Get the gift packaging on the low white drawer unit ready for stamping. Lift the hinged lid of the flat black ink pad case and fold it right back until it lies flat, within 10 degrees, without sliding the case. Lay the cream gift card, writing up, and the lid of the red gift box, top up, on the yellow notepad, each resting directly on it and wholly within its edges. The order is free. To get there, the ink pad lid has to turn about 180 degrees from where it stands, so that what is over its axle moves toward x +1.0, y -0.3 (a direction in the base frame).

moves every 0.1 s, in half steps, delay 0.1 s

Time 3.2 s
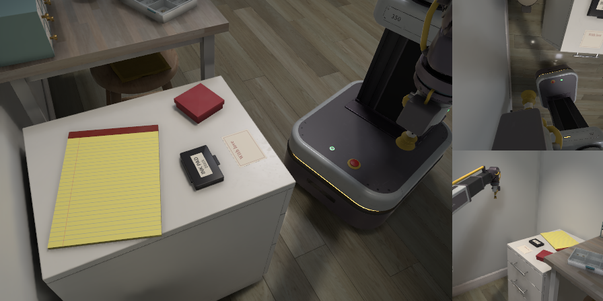C550 R560586328500600500433500574040e571544349

hold
R494508509
R482520524
R468534545
R455548561
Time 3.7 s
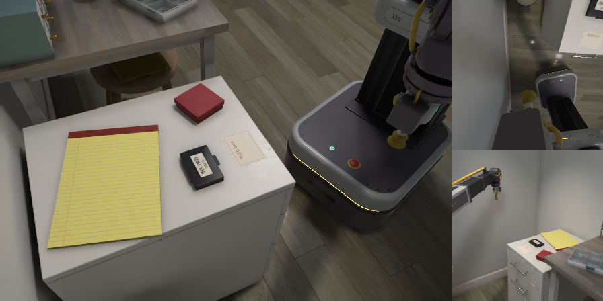C550 R557590332500600500433500574040e569547353

R445558573
R439562579
R440564580
R440562580
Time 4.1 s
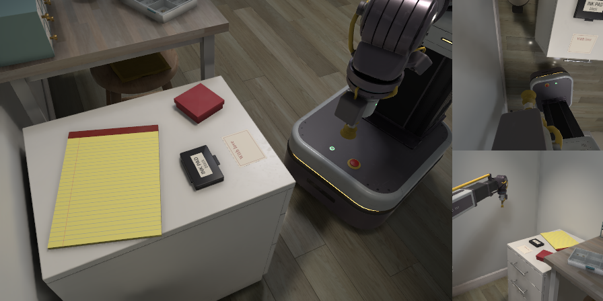C550 R545602348500600500433500574040e559558368

R442562580
R440564580
R439564579
R440564580500498500500
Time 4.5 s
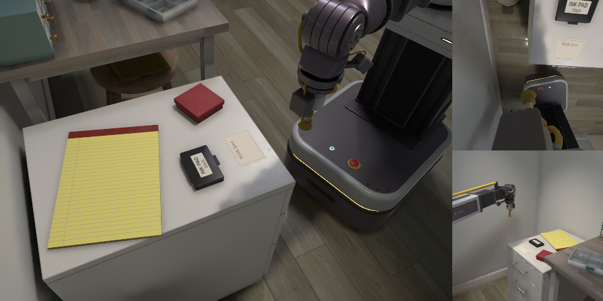C550 R534614362500600500433500574040e552566379

R441564578
R443568578
R445574573
R448580569
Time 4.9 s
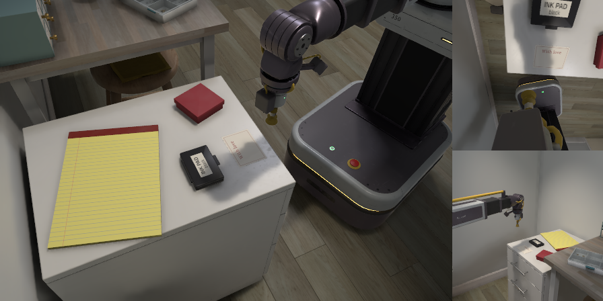C550 R521629380501600499432501574040e540581396

R454588559
R464592547
R476586533
R487570517
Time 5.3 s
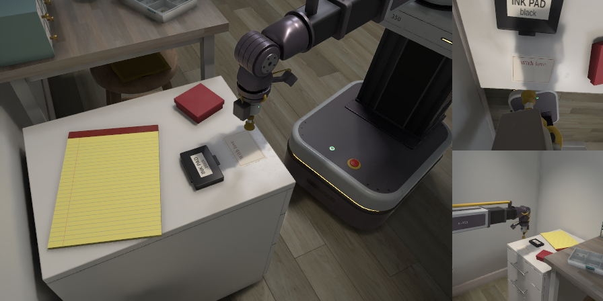C550 R514645390500600499432501574040e535592404

R495544507
R498520502
hold
hold
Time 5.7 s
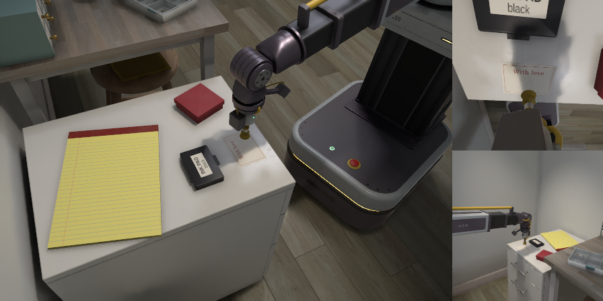C550 R513653391500600500432500574040e533601405

R502502500
R500518500
R500536500
R498542500
R500538500
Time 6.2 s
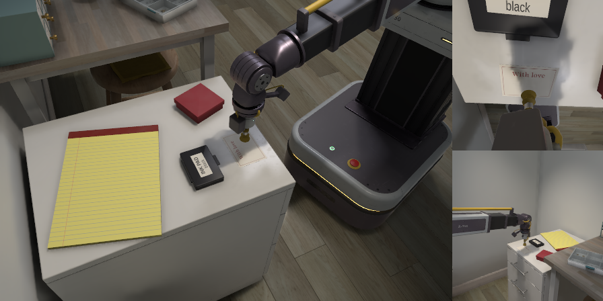C550 R513658391500600500432500574040e533606405

R500528500
R500520500500500500460
R500512500
R500508500
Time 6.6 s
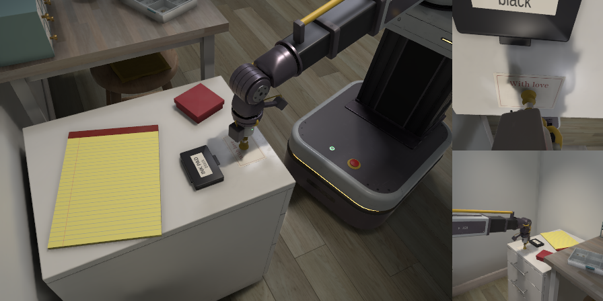C550 R513663391500600500432500574040e533610405

hold
R500500500
R500490500
R500478500
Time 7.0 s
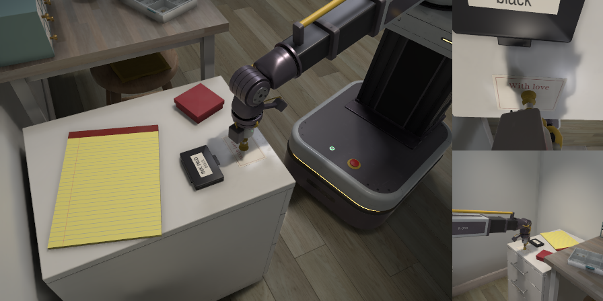C550 R513664391500600500432500574000e533609405

R500462500
R500458500
R500470500
hold
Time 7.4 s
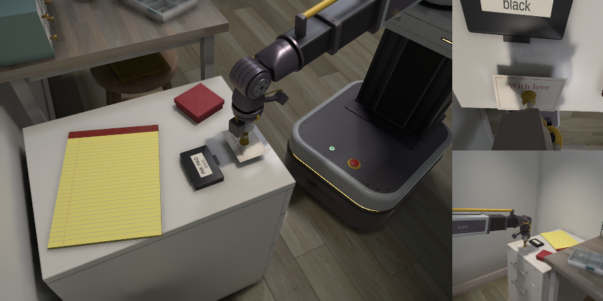C550 R513657391500600500432500574000e533603405

hold
hold
R483492497500502502500
R462484495500504502500
R435482490500508500500
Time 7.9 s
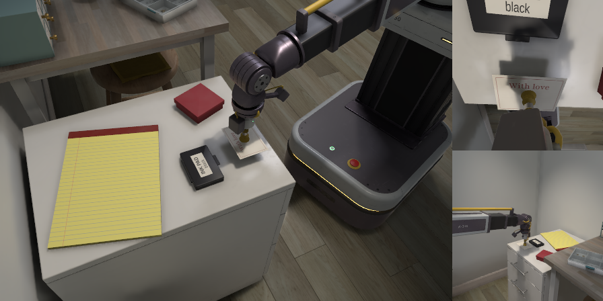C550 R512655391500600500433500574000e532603405

R414482486500512500500
R399488482500514500500
R393494483500514500500
R391498484500514500500
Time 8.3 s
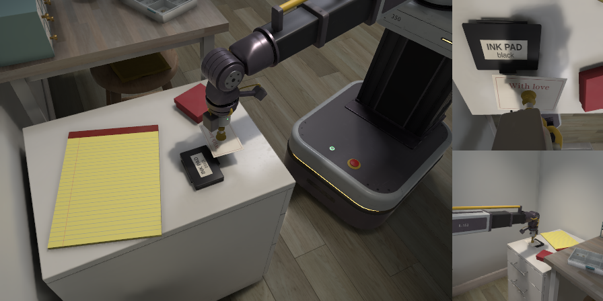C550 R496652389500600500438500579000e517600402

R393500483500514500500
R393500483500514500500
R393500483500514500500
R393500483500514502500
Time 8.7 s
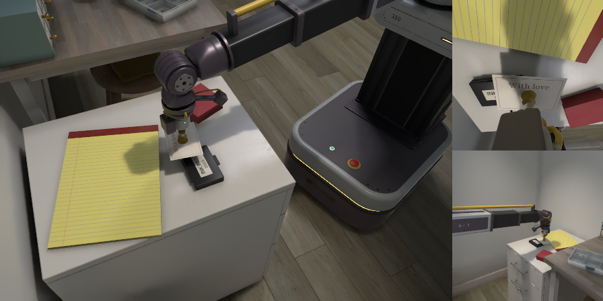C550 R471652385500600500447500585000e490601397

R393502483500512502500
R397516483500510500500
R408530485500508500500
R435540490
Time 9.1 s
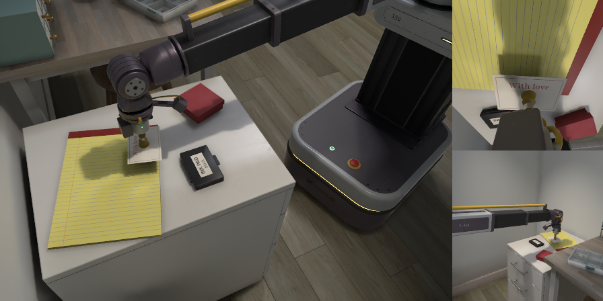C550 R453653382500600500454500589000e475602394

R466540494
R489532498500500500500
R498522500
R500510500
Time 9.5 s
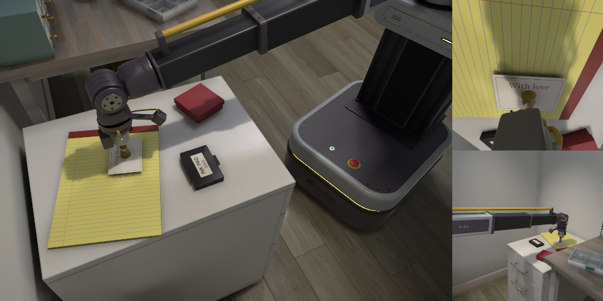C550 R443661381500600500456500590000e466609392

R500504500
hold
hold
R500502500500500500530
hold
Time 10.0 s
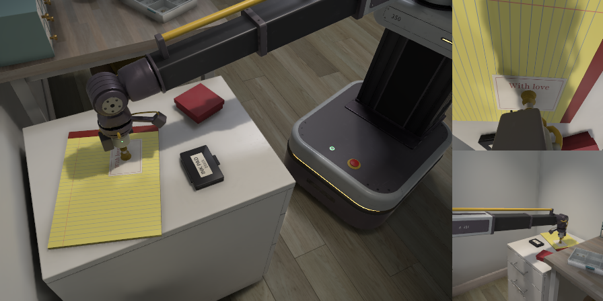C550 R443662381500600500456500590000e465610392

hold
hold
hold
hold
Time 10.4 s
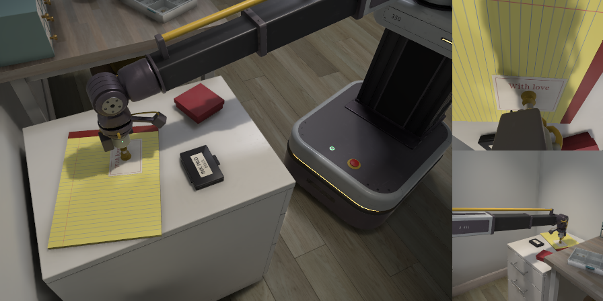C550 R443662381500600500456500590040e465610392

R500490500
R500472500
R505448505
R513428514
R529426533
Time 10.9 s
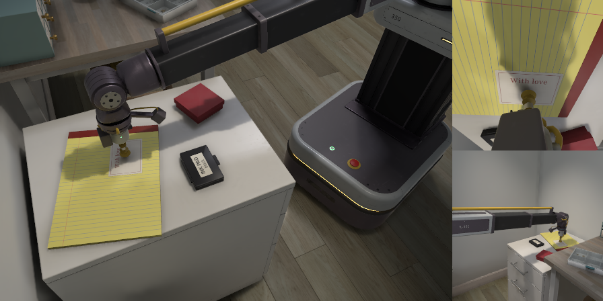C550 R444655381500600500456500590040e467602393

R549446554
R564472571
R570490580
R570498582
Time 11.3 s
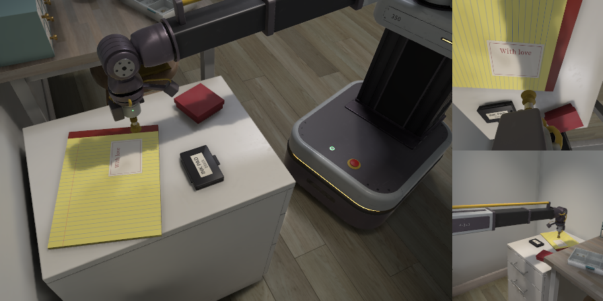C550 R453646391500600500456500590040e475595401

R572502580
R572502580
R572504580
R570502579
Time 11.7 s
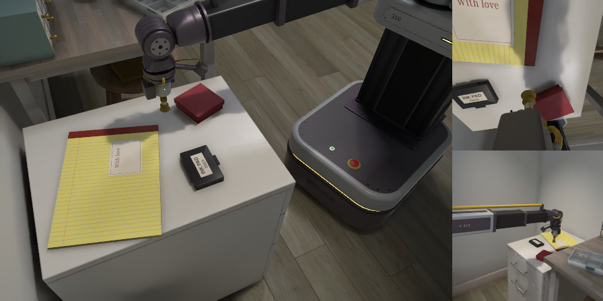C550 R467646407500600500456500590040e490595417

R567502577
R559500566
R544502551
R526500532
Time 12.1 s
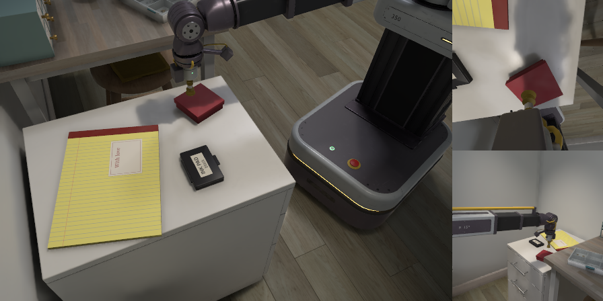C550 R481646422500600500456500590040e504595431

R513500514
hold
hold
hold
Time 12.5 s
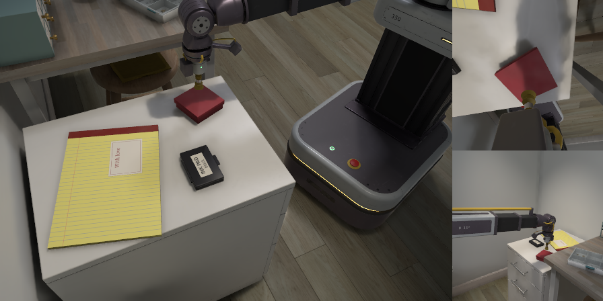C550 R485646426500600500456500590040e508595435

R500518500
R500536500
R500542500
R500536500
R500528500
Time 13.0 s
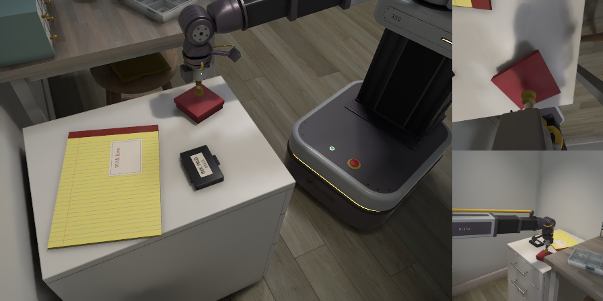C550 R485653426500600500456500590040e508601434

R500522500500500500460
R500512500
R500506500
hold
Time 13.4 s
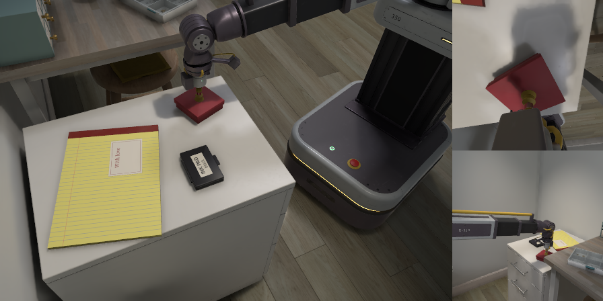C550 R485656426500600500456500590040e508604434

hold
R500492500
R500484500
R500474500
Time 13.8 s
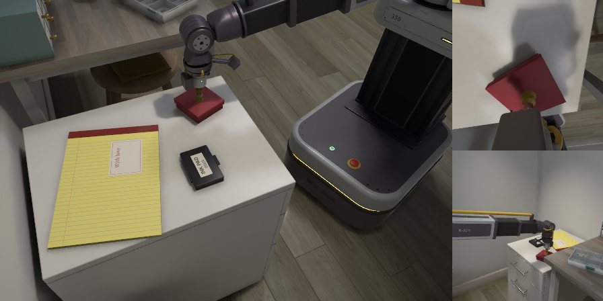C550 R484656426500600500456500590000e508603434

R500470500
R500468500
R500470500
R500480500
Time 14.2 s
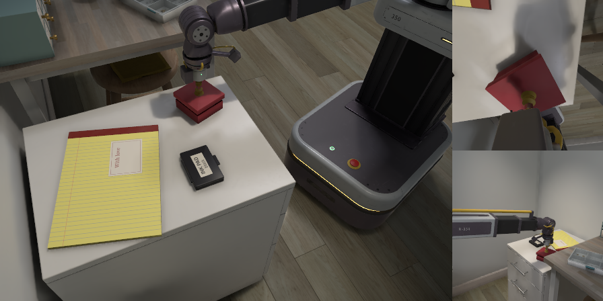C550 R485650426500600500456500590000e508598434

hold
hold
hold
R490498481500506500500
R478496459500510500500
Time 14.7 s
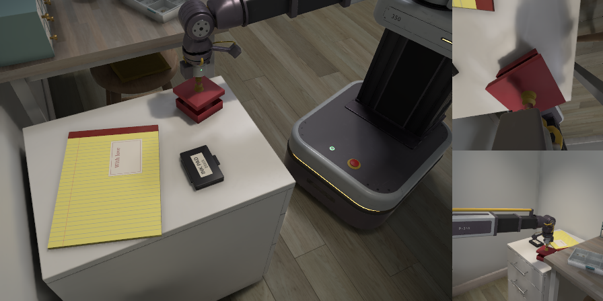C550 R484648426500600500456500590000e507597434

R465496433500518500500
R458498416500522500500
R451500403500524500500
R451500399500526500500
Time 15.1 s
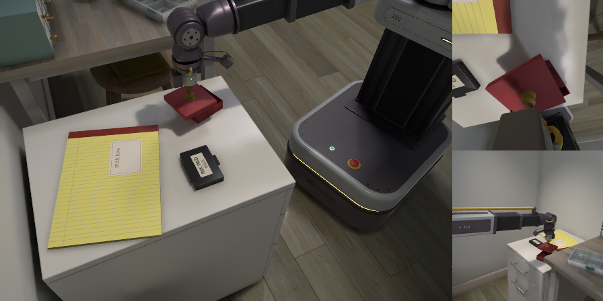C550 R478647415500600500466500594000e501596424

R448500398498526500500
R448498398498526500500
R448498398500526500500
R448500398500526500500
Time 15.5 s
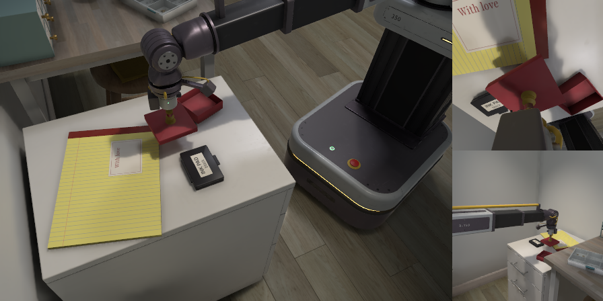C550 R467647391500600500486500599000e487597400

R448500398500524500500
R448500398498524500500
R448500398500526500500
R451504399500526500500
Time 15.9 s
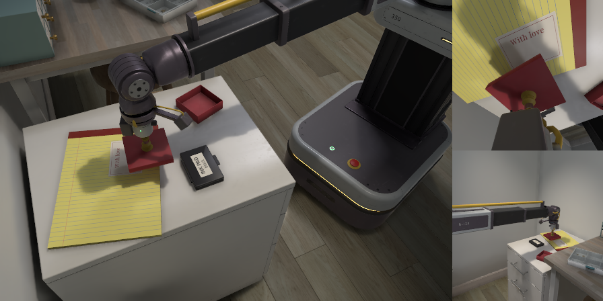C550 R456647371500600500503500600000e476597381

R453518403500520500500
R455532413498514500500
R469546441498508500500
R484548468
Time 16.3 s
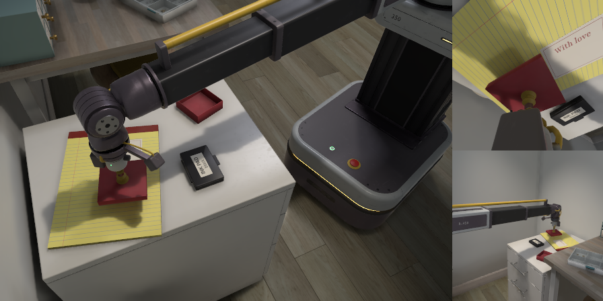C550 R447651354500600500516500599000e468600367

R496538489
R499524496
R500510500
hold
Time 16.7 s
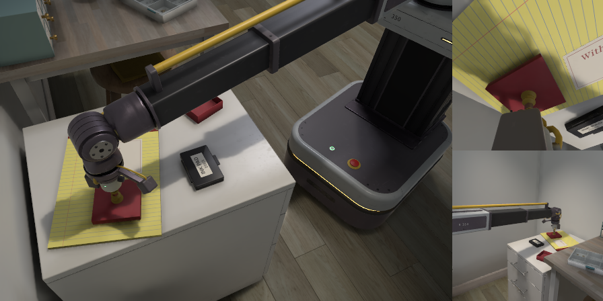C550 R445658350500600500517500599000e466607363

hold
R500502502502500500530
hold
R500502500
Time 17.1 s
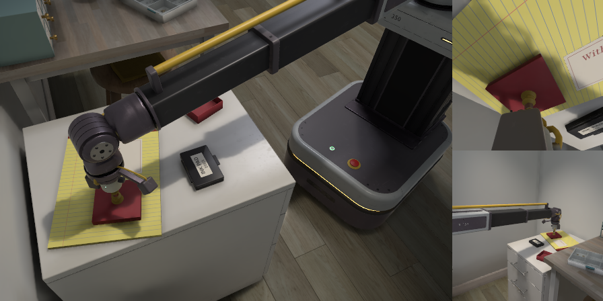C550 R445658350500600500517500599000e466607363

hold
hold
hold
R500490502500498500500
R505470503500494500500
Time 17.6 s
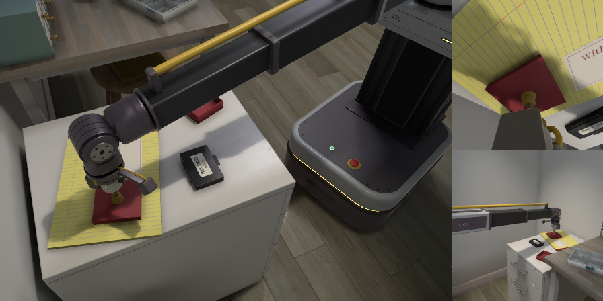C550 R445659350500600500517500599040e466607363

R523452512500488500500
R548446526500484500500
R573458541500482500500
R591478552500480500500
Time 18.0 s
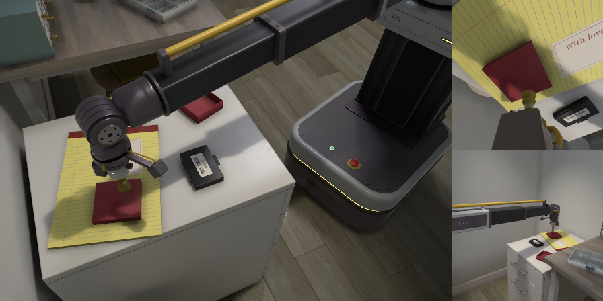C550 R454649354500600500507500600040e474598368

R600496557500480500500
R602504556500480500500
R602504556500480500500
R602504556500480500500
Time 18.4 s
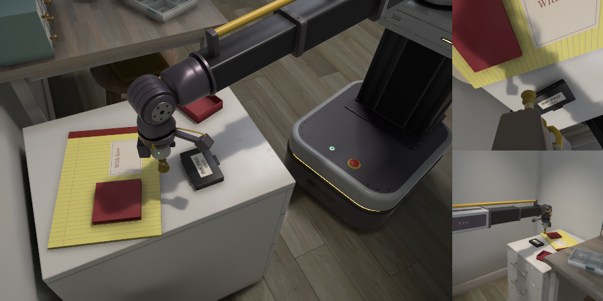C550 R472649364500600500494500600040e489598377

R598502557500480500500
R595504553500480500500
R585504549500482500500
R566504536500486498500
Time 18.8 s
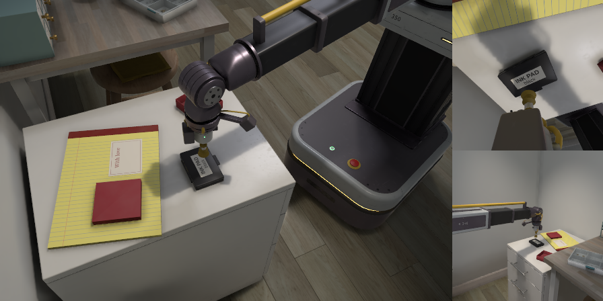C550 R494649376499600500479500598040e514598391

R541502523500490498500
R520500510
hold
hold
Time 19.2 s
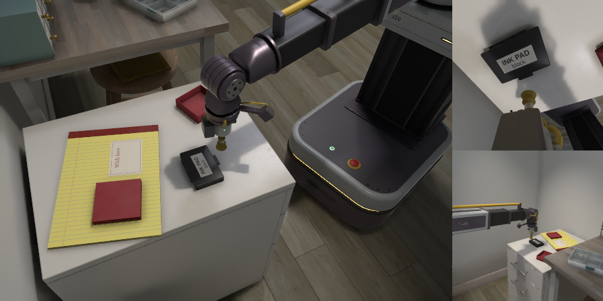C550 R499650379500600500475500597040e519598394

hold
R509520504500500502500
R518540509499500504500
R520554510497500507500
R511552506495500507500
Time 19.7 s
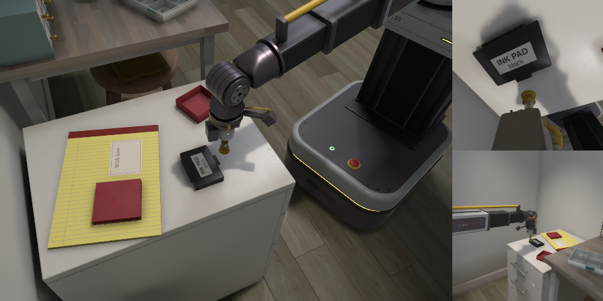C550 R502656381498600499475500597040e523604395

R500544500
R491532494498500502500
R482518491500500502500
R482504491499500506500
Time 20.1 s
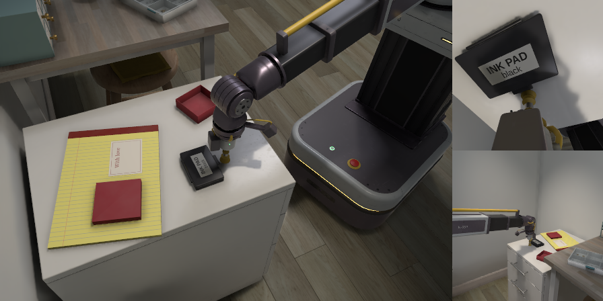C550 R501663380495600498475501597040e523610395

R487480494493500518500
R493462497485500529500
R493456497482500534500
R489460494484500536500
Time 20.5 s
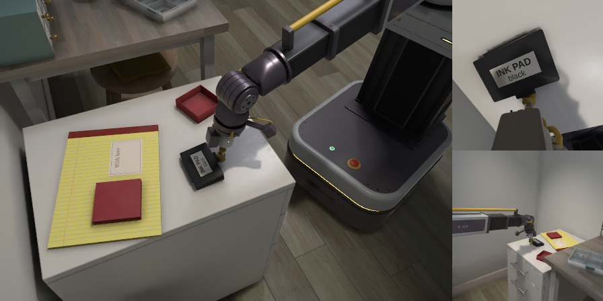C550 R499658379481598491474504597040e526607397

R484466493486500533500
R482470493487500527500
R484478493491500518500
R489488494
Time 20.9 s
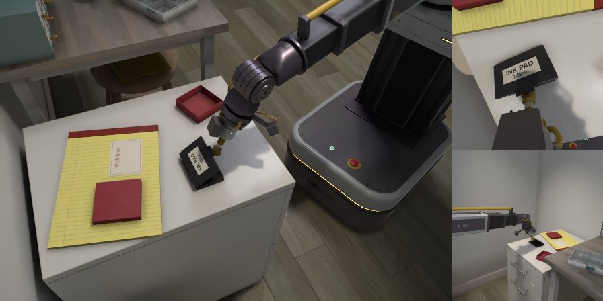C550 R495651378461590482473507596040e534603401

R498500498
R505508503
R507508505
hold
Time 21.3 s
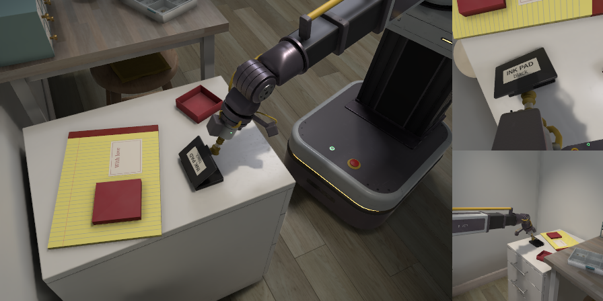C550 R495652378460590482473507596040e534604401

R500502500
hold
hold
R495504497498500502500
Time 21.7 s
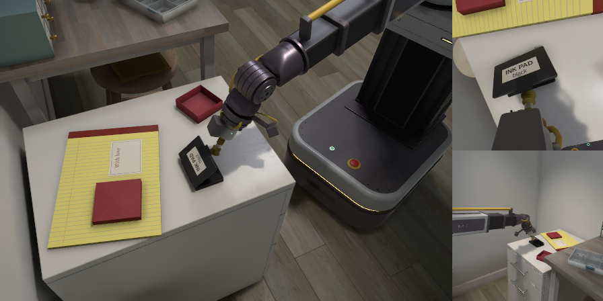C550 R495652378460590482473507596040e534604401

R489508494497500507500
R486508492496500509500
R486504492496500509500
R487494494
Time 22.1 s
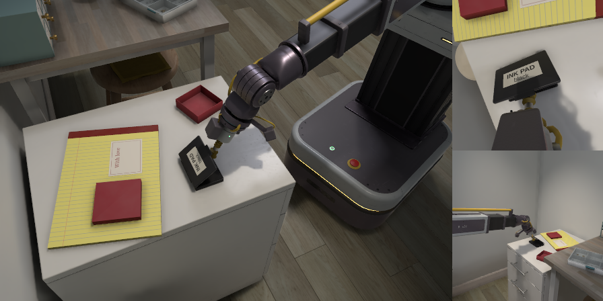C550 R493654376455587480473508596040e534607401

R487486496
R487476494503500493500
R484472493508500486500
R478472490510500480500
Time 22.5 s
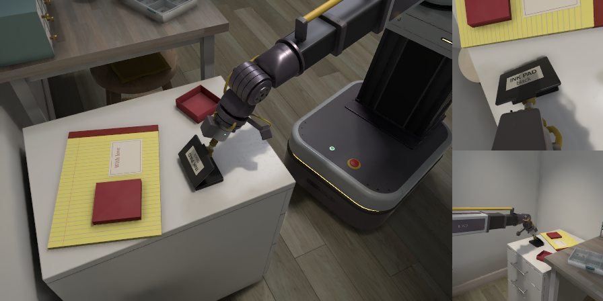C550 R490649375458589482473507596040e530602399

R475476488512500475500
R475484488510500476500
R482492491508500480500
R497502496508500486500
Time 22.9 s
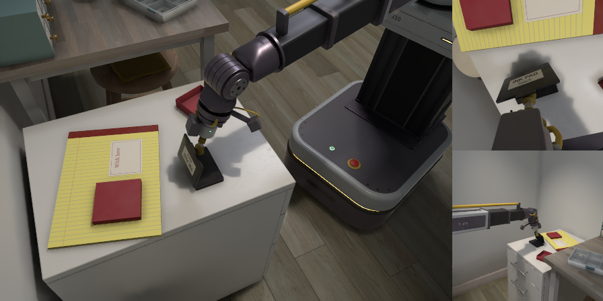C550 R486646373472595487474505596040e521598394

R516512499506500489500
R541516492
R558522483501500496500
R554534476502500498500
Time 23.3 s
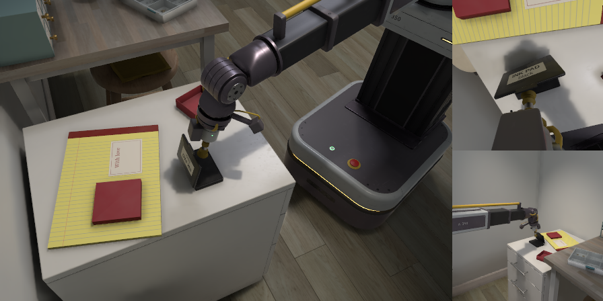C550 R491648372478597490474504597040e519598392

R535548471
R517550470
R507546474502500498500
R497532482504500487500
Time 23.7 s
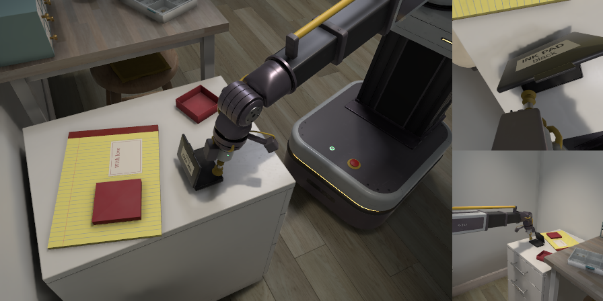C550 R497658366479597491474503597040e526607386

R494524489510500476500
R495512497514500469500
R500506500516500464500
R502502502517500462500
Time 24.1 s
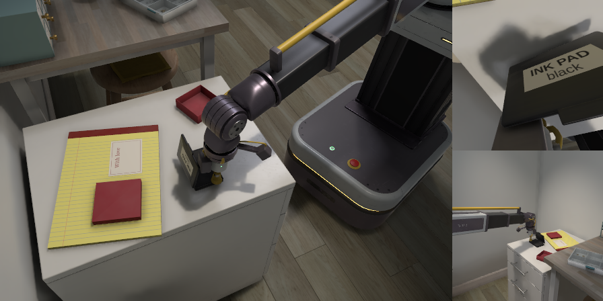C550 R497661364496600498475501597040e519609381

R502498502517500462500
R502496502517500462500
R502496502517500462500
R502496502519500460500
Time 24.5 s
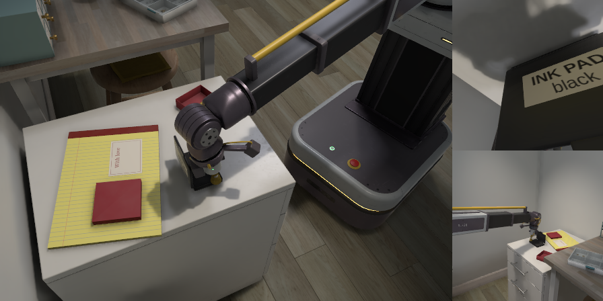C550 R497661365522597510474496597040e507610376

R502496500517500462500
R500498500516500466500
R498496500511500473500
R493488497503500493500
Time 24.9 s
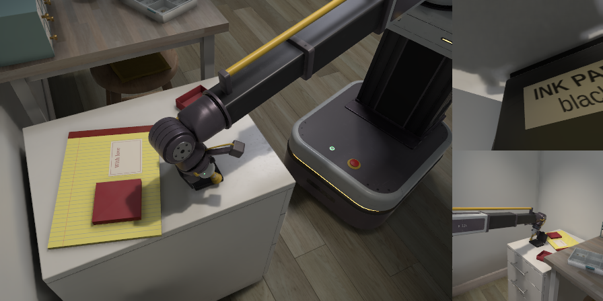C550 R497660365545587520473492596040e496613370

R487476494494500513500
R475462495487500529500
R460454493484500536500
R446450494483500538500
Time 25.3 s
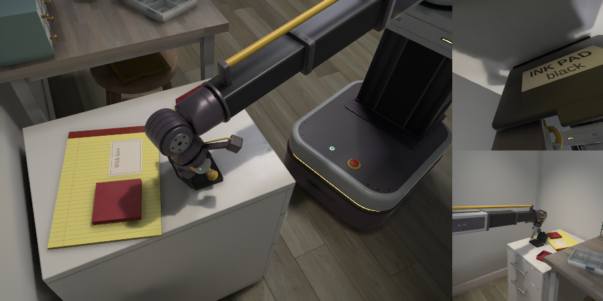C550 R492653364533593515474494596040e496605371

R440456493484500536500
R439470491484500536500
R443488490484500536500
R453508490487500529500
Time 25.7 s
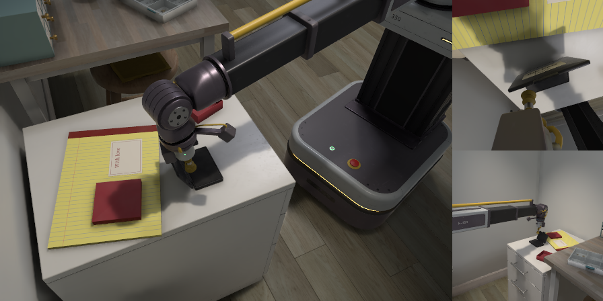C550 R480647362509600504475498597040e496597375

R464524491491500518500
R473534489496500509500
R480538490
R484538493
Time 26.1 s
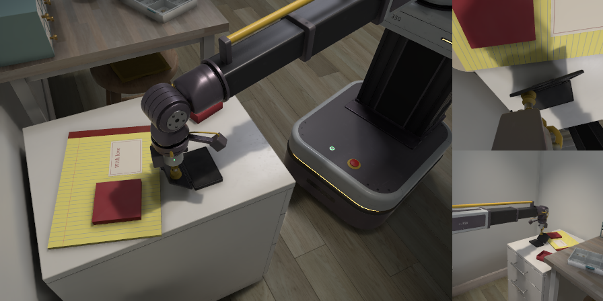C550 R474653360500600500475500597040e494602374

R489538494
R493532497
R498526498
R500520500
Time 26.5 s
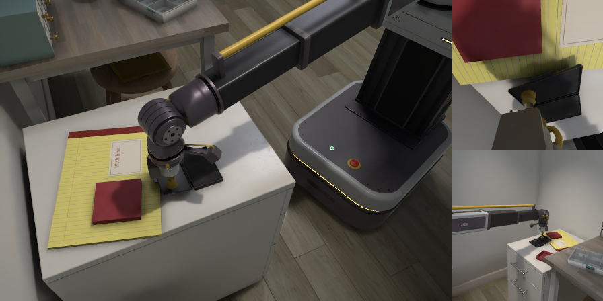C550 R473660359500600500475500597040e492608374

R500512500
R500506500
hold
R500500500
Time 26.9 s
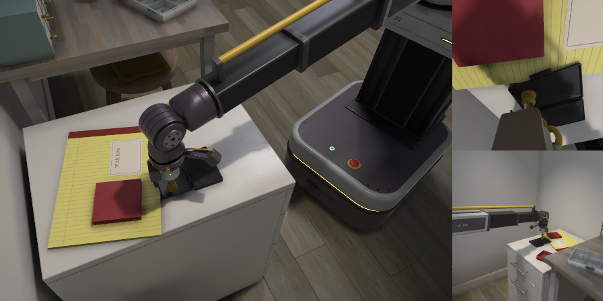C550 R473661359500600500475500597040e492609374

hold
hold
R500482500
R500462500
R500436500
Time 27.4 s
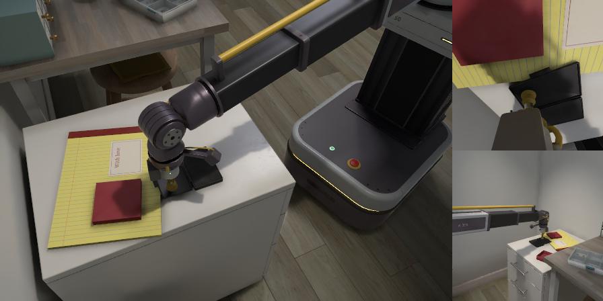C550 R472659359500600500475500597040e492608374

R500420500
R500408500
R500412500
R500428500
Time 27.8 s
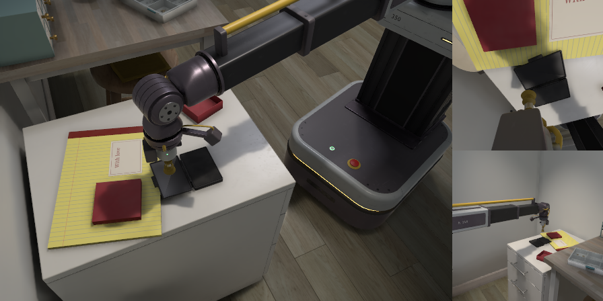C550 R473643359500600500475500597040e493595374

R500448500
R500472500
hold
hold
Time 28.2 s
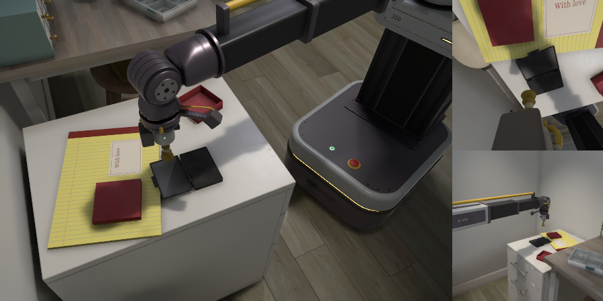C550 R473634359500600500475500597040e493585374

hold
hold
hold
hold
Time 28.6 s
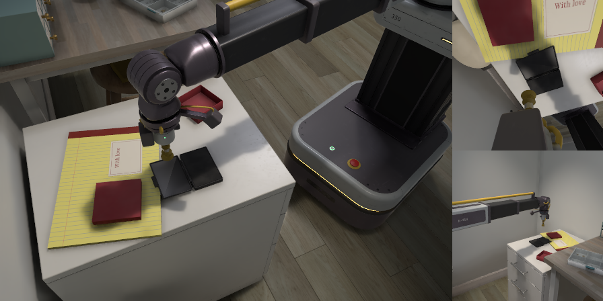C550 R473634359500600500475500597040e493585374

hold
hold
hold
hold
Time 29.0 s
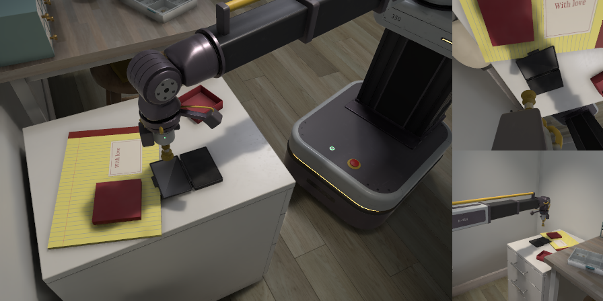C550 R473634359500600500475500597040e493585374

done
